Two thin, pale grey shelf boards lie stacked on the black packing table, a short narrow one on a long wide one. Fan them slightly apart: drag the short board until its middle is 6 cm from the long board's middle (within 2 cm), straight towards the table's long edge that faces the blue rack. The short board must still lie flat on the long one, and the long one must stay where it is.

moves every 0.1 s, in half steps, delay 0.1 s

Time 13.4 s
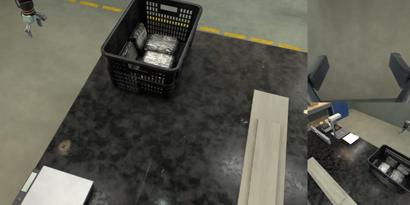C551 R336792611500600500469500405096e299758674

hold
E503510
E510533
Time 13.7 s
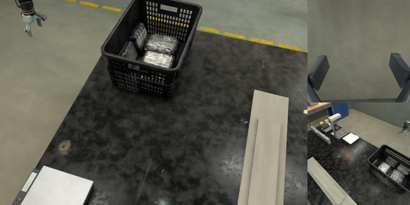C551 R336792611500600500469500405096e299758674

E518559
E522571
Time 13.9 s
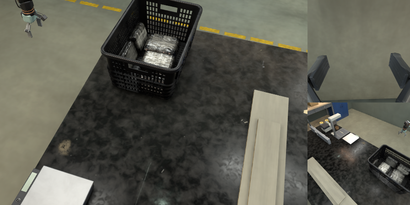C551 R336792611500600500469500405096e299758674

E519560
hold
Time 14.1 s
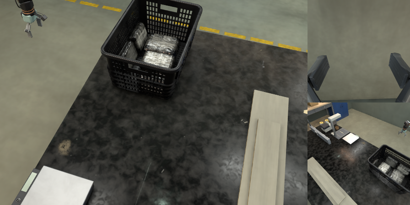C551 R336792612500600500469500405096e299758674

hold
hold
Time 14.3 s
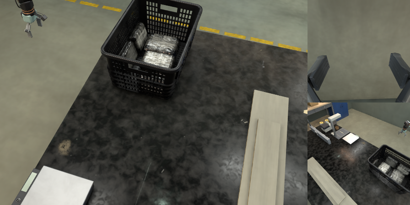C551 R336792612500600500469500405096e299758674

hold
hold
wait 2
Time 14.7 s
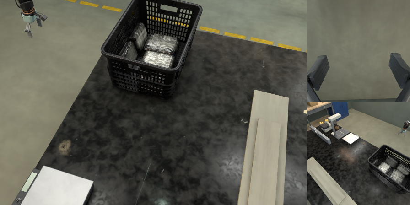C551 R336792612500600500469500405096e299758674

B501499500
B505497500
B510494500
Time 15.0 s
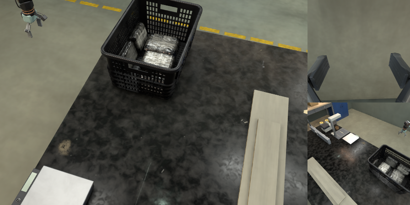C551 R336792611500600500469500405096e299758674

B515491500
B520488500
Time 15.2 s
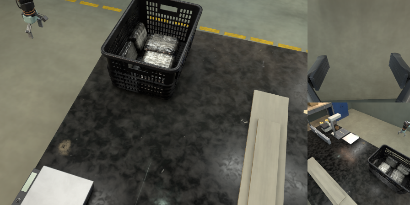C551 R338792609500600500469500405096e300758672

B526484500
B531481500
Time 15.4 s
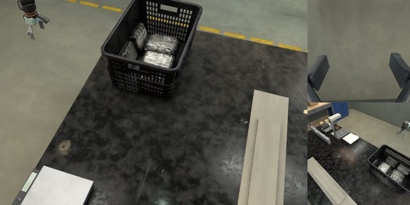C551 R341792605500600500469500405096e304758669

B534479500
B539476500
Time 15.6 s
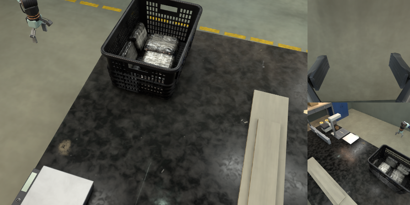C551 R347792599500600500469500405096e308758663

B542474500
B546472500
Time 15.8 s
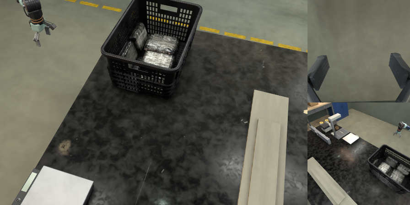C551 R353792591500600500469500405096e315758656

B551469500
B553467500
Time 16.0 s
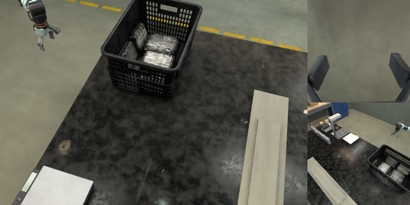C551 R361792582500600500469500405096e322758647

B555466500
B558464500
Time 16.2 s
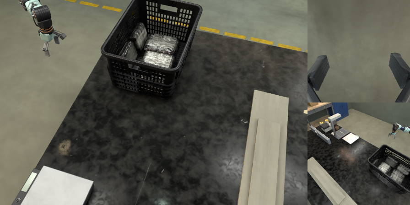C551 R370792571500600500469500405096e331758636

B561463500
B560463500
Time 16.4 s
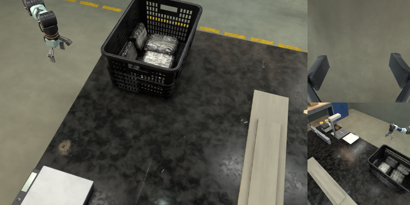C551 R380792559500600500469500405096e341758625

B561462500
B563461500
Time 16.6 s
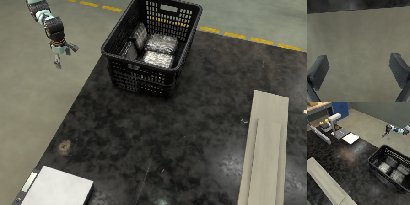C551 R390792548500600500469500405096e351758614

B562462499
B562462499
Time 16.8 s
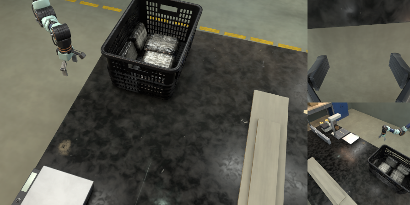C551 R401792535500600500469500405096e361758601

B561462500
B561463500
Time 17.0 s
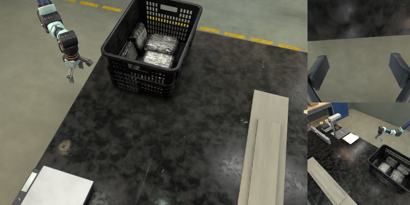C551 R411792523500600500469500405096e372758589

B559464500
B557465500
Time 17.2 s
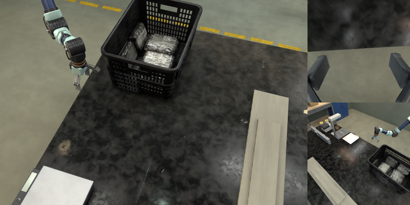C551 R421792512500600500469500405096e382758577

B553467500
B552468500
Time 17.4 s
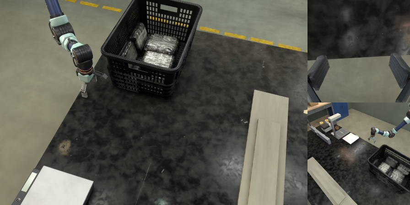C551 R430792501500600500469500405096e391758566

B548471500
B544473500
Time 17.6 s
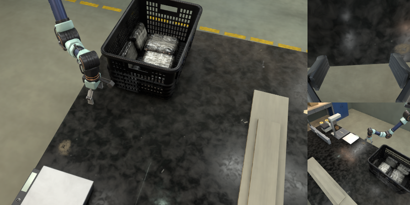C551 R439792491500600500469500405096e400758556

B541475500
B536478500
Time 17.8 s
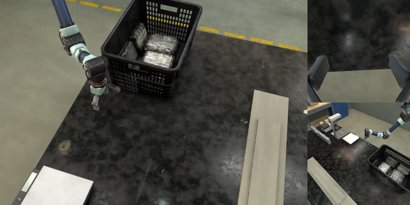C551 R446792482500600500469500405096e407758547

B532480500
B527483500
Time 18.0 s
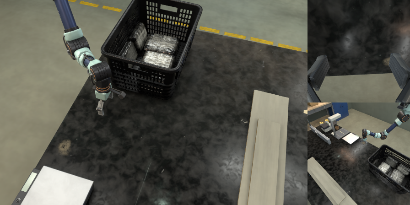C551 R452792476500600500469500405096e414758540

B523486500
B517490500
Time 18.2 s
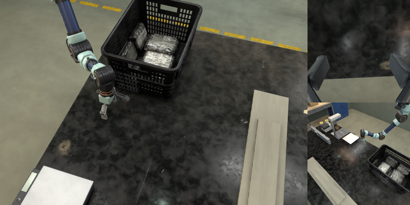C551 R456792470500600500469500405096e418758534

B512493500
B507496500
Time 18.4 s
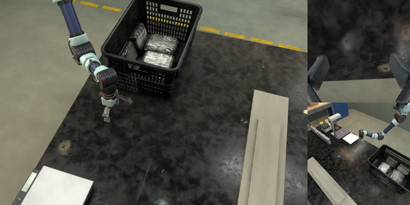C551 R459792468500600500469500405096e421758531

hold
B505498500
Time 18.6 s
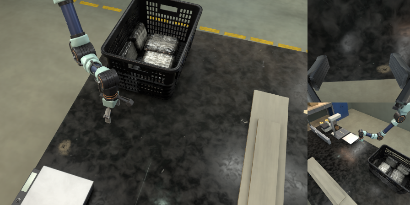C551 R459792466500600500469500405096e423758529

B513495500
B521492500
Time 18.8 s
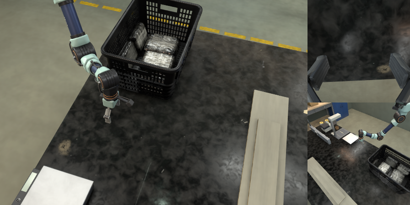C551 R460792466500600500469500405096e423758529

B528489500
B535487500
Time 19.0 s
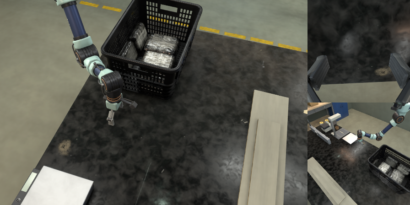C551 R465792462500600500469500405096e427758526

B542485500
B548483500
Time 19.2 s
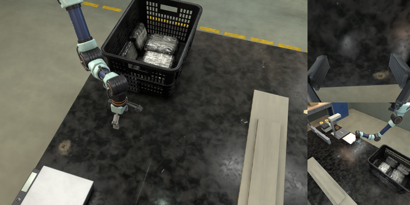C551 R471792457500600500469500405096e433758521

B552481500
B556479500
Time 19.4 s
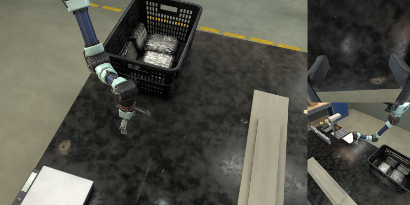C551 R481792450500600500469500405096e442758515

B561477500
B563477499
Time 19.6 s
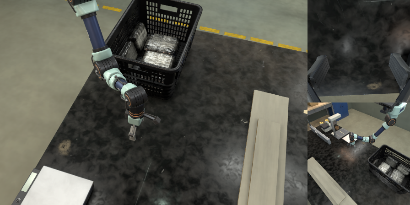C551 R491792441500600500469500405096e452758507

B565476499
B567476500
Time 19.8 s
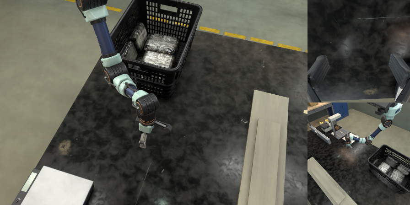C551 R502792432500600500469500405096e463758498

B566476500
B565476500
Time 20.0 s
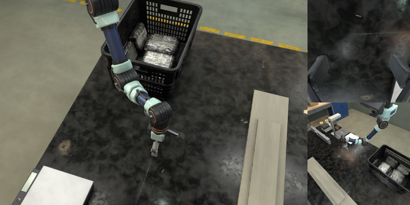C551 R515792422500600500469500405096e476758488

B564476500
B562477500
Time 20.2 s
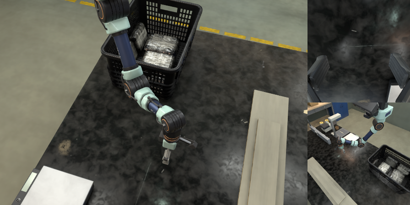C551 R527792413500600500469500405096e487758478

B557479500
B554480500
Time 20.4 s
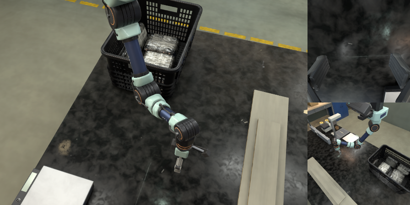C551 R538792405500600500469500405096e499758469

B550482500
B544484500
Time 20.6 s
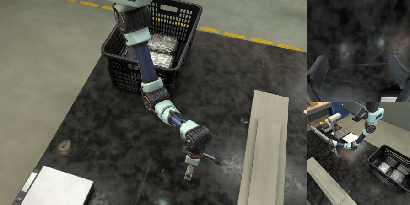C551 R548792397500600500469500405096e509758462

B537486500
B530489500
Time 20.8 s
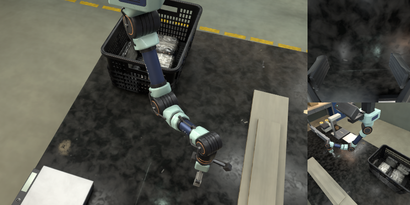C551 R556792391500600500469500405096e517758455

B524492500
B516494500
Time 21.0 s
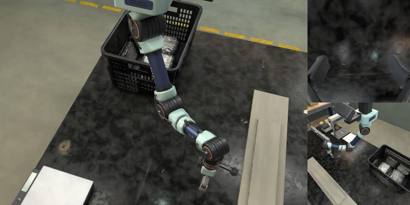C551 R561792386500600500469500405096e523758450

B508497500
hold
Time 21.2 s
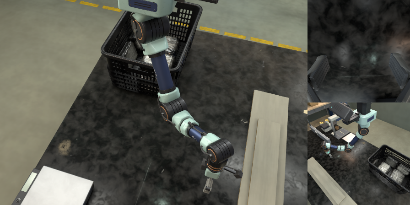C551 R563792385500600500469500405096e526758448

hold
hold
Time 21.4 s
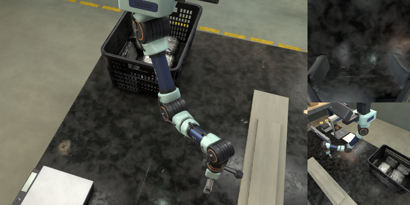C551 R563792385500600500469500405096e527758447

hold
hold
R521508512498500496500
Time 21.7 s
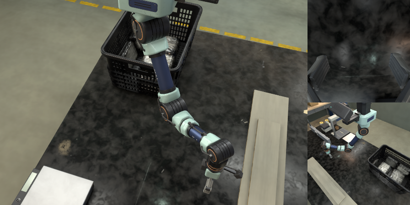C551 R563792385500600500469500405096e527758448

R545518525497500490500
R566528537496500487500
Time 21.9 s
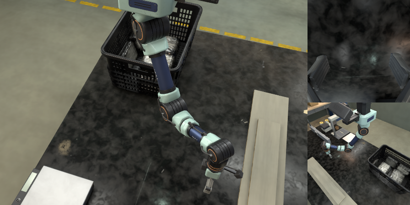C551 R565792385501600499469500405096e527758448

R577532541495500485500
R582536547494500483500
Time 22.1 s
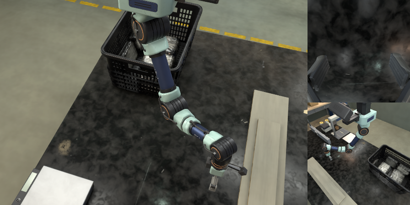C551 R572795389506600498469500405096e528760451

R584536546493500481500
R584536546495498480500
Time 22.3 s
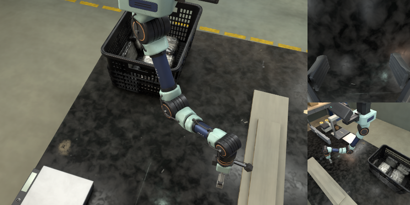C551 R581799394511599496469500405096e529761455

R586534545495498480500
R584534546495500480500
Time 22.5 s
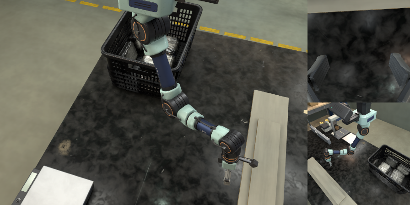C551 R590803399518598494469500405096e530762459

R585534548493500481500
R584534546493500481500
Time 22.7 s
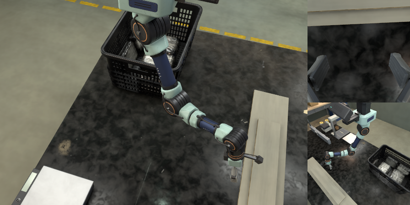C551 R599807404524597492469500405096e531763462

R581532545495500480500
R569528538497500484500
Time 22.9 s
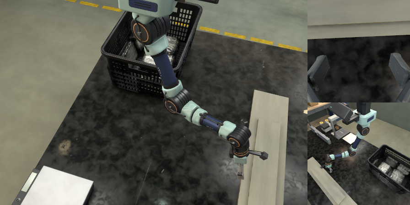C551 R608811409530595490469500405096e533763464

R554522530496500487500
R529510515
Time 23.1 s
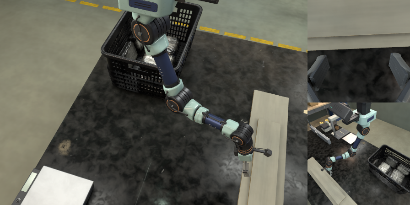C551 R616814414535593489469500405096e535763466

R510504506
hold
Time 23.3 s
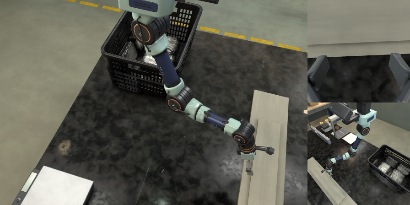C551 R620815416538592488469500405096e535763467

hold
hold
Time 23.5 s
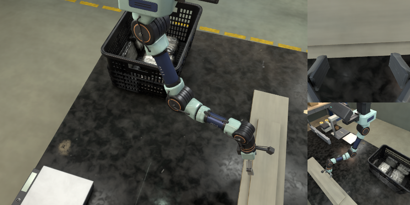C551 R620815416538591488469500405096e535763467

R499510498e498510501
R500524500e500526500
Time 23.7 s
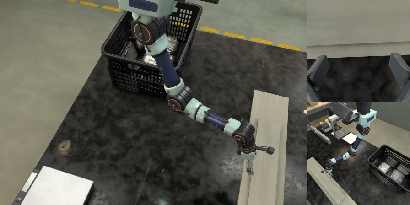C551 R620816416539591487469500405096e535763467

R498540501e500540500
R500550500e500544500
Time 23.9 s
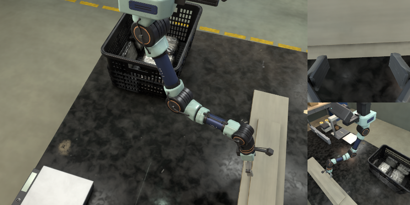C551 R620819416539591488469500405096e535766467

R500552500e500542500
R500548500e500542500
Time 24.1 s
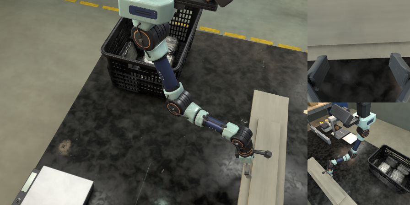C551 R620825416538591488469500405096e535770467

R500542500e500542500
R500540500e500542500
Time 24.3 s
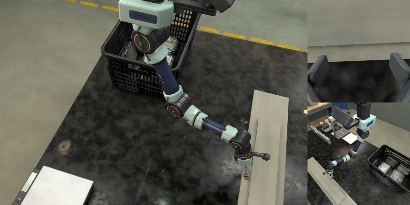C551 R620830416539591488469500405096e535775467

R500532500e500542500
R500518500e500530500
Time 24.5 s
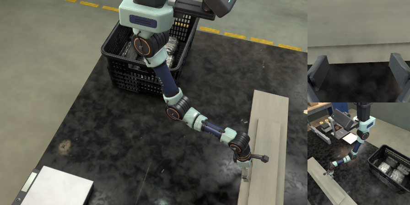C551 R620834416539591488469500405096e535780467

hold
hold
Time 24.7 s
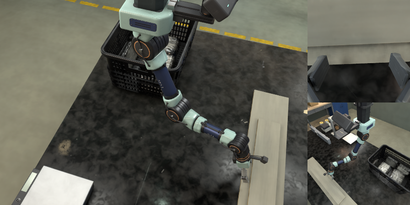C551 R620836416539591487469500405096e535783467

R500500500
hold
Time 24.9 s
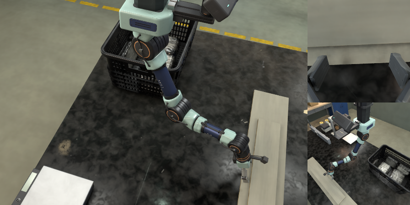C551 R620835416539591488469500405096e535783467

hold
R500512500500498500500
R502526499
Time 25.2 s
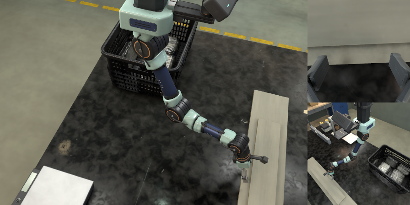C551 R620836416539591488470500405096e535783467

R502532499
R502528499499498498500
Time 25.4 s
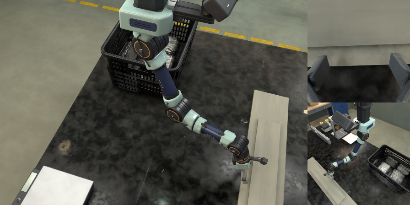C551 R620839415539591488470500405096e535783467

R510520497
R522512494
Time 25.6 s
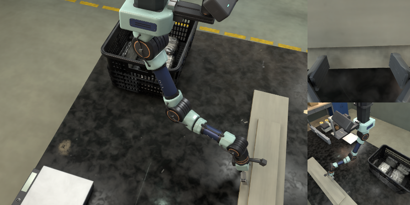C551 R620842415539591488471500404096e535783467

R533504491
R535500490
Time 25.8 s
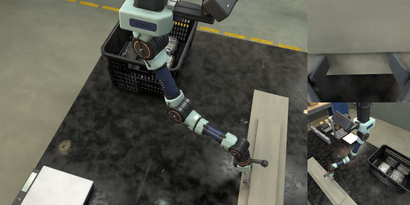C551 R623843415539591488471500404096e537782466

R539498488
R541498489
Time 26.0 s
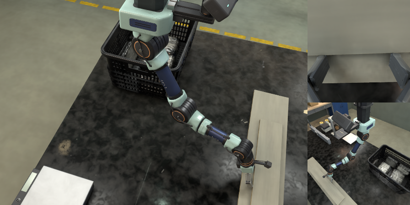C551 R627843413539591488471500404096e541779464

R541498489
R540498490
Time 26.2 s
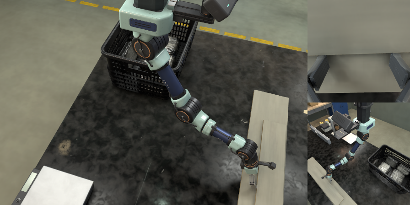C551 R631843412539591488471500404096e545776462

R533496491
R521496492
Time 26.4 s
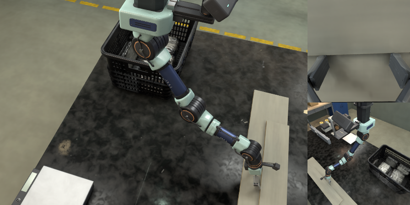C551 R636843411539591488471500404096e550772459

R509500496
R505500497
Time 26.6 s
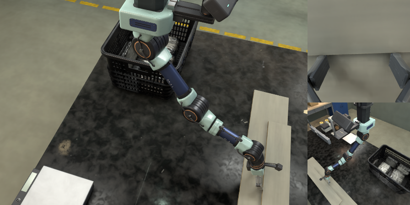C551 R637843411539591488471500404096e552769458

hold
hold
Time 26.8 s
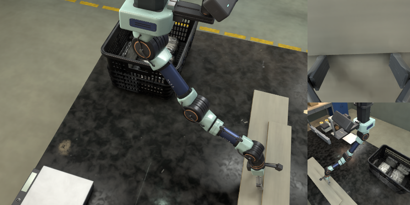C551 R637843410539591488471500404096e553769458

hold
R490486503
R479468508
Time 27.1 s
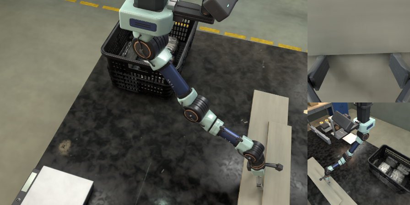C551 R638843410539591488471500404096e553769457

R464446513
R460424513
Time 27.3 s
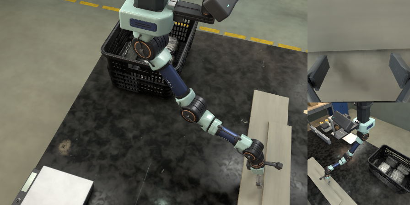C551 R636839411540591488471500404096e550772460

R459410511
R460412510
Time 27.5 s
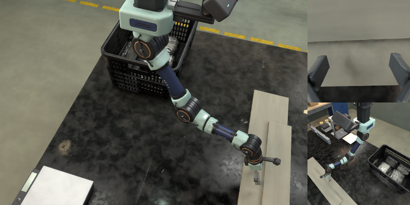C551 R631831412540591488471500404096e545777462

R469430508
R477450507
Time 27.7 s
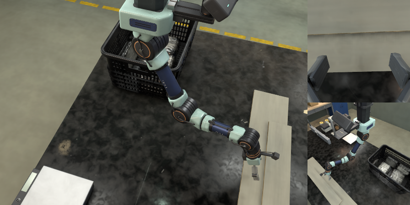C551 R627821413540591487471499404096e541779464

R487474506
hold
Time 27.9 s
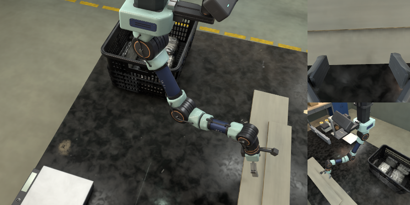C551 R624815414540591487471500404096e540780464

hold
hold
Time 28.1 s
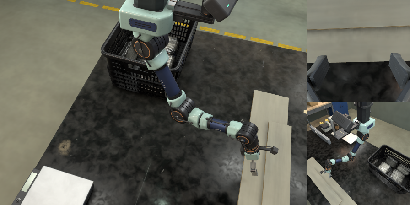C551 R624814415540591488471500404096e540780464

hold
hold
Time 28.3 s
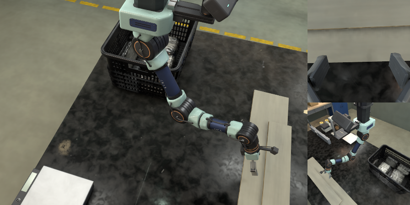C551 R624814415540591488471500404096e540780464

hold
hold
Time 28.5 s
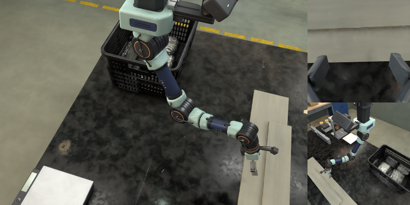C551 R624814415539591488471500404096e540780464

hold
hold
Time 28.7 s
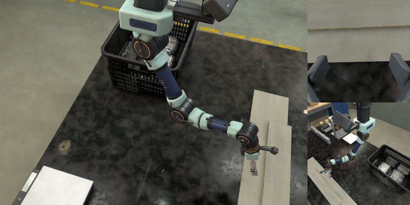C551 R624814415539591488471500404096e540780464

hold
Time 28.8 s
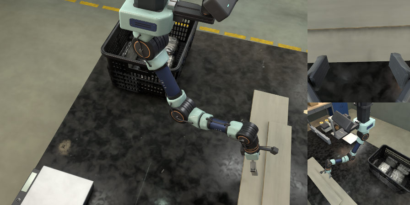C551 R624814415539591488471500404096e540780464

hold
hold
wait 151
done
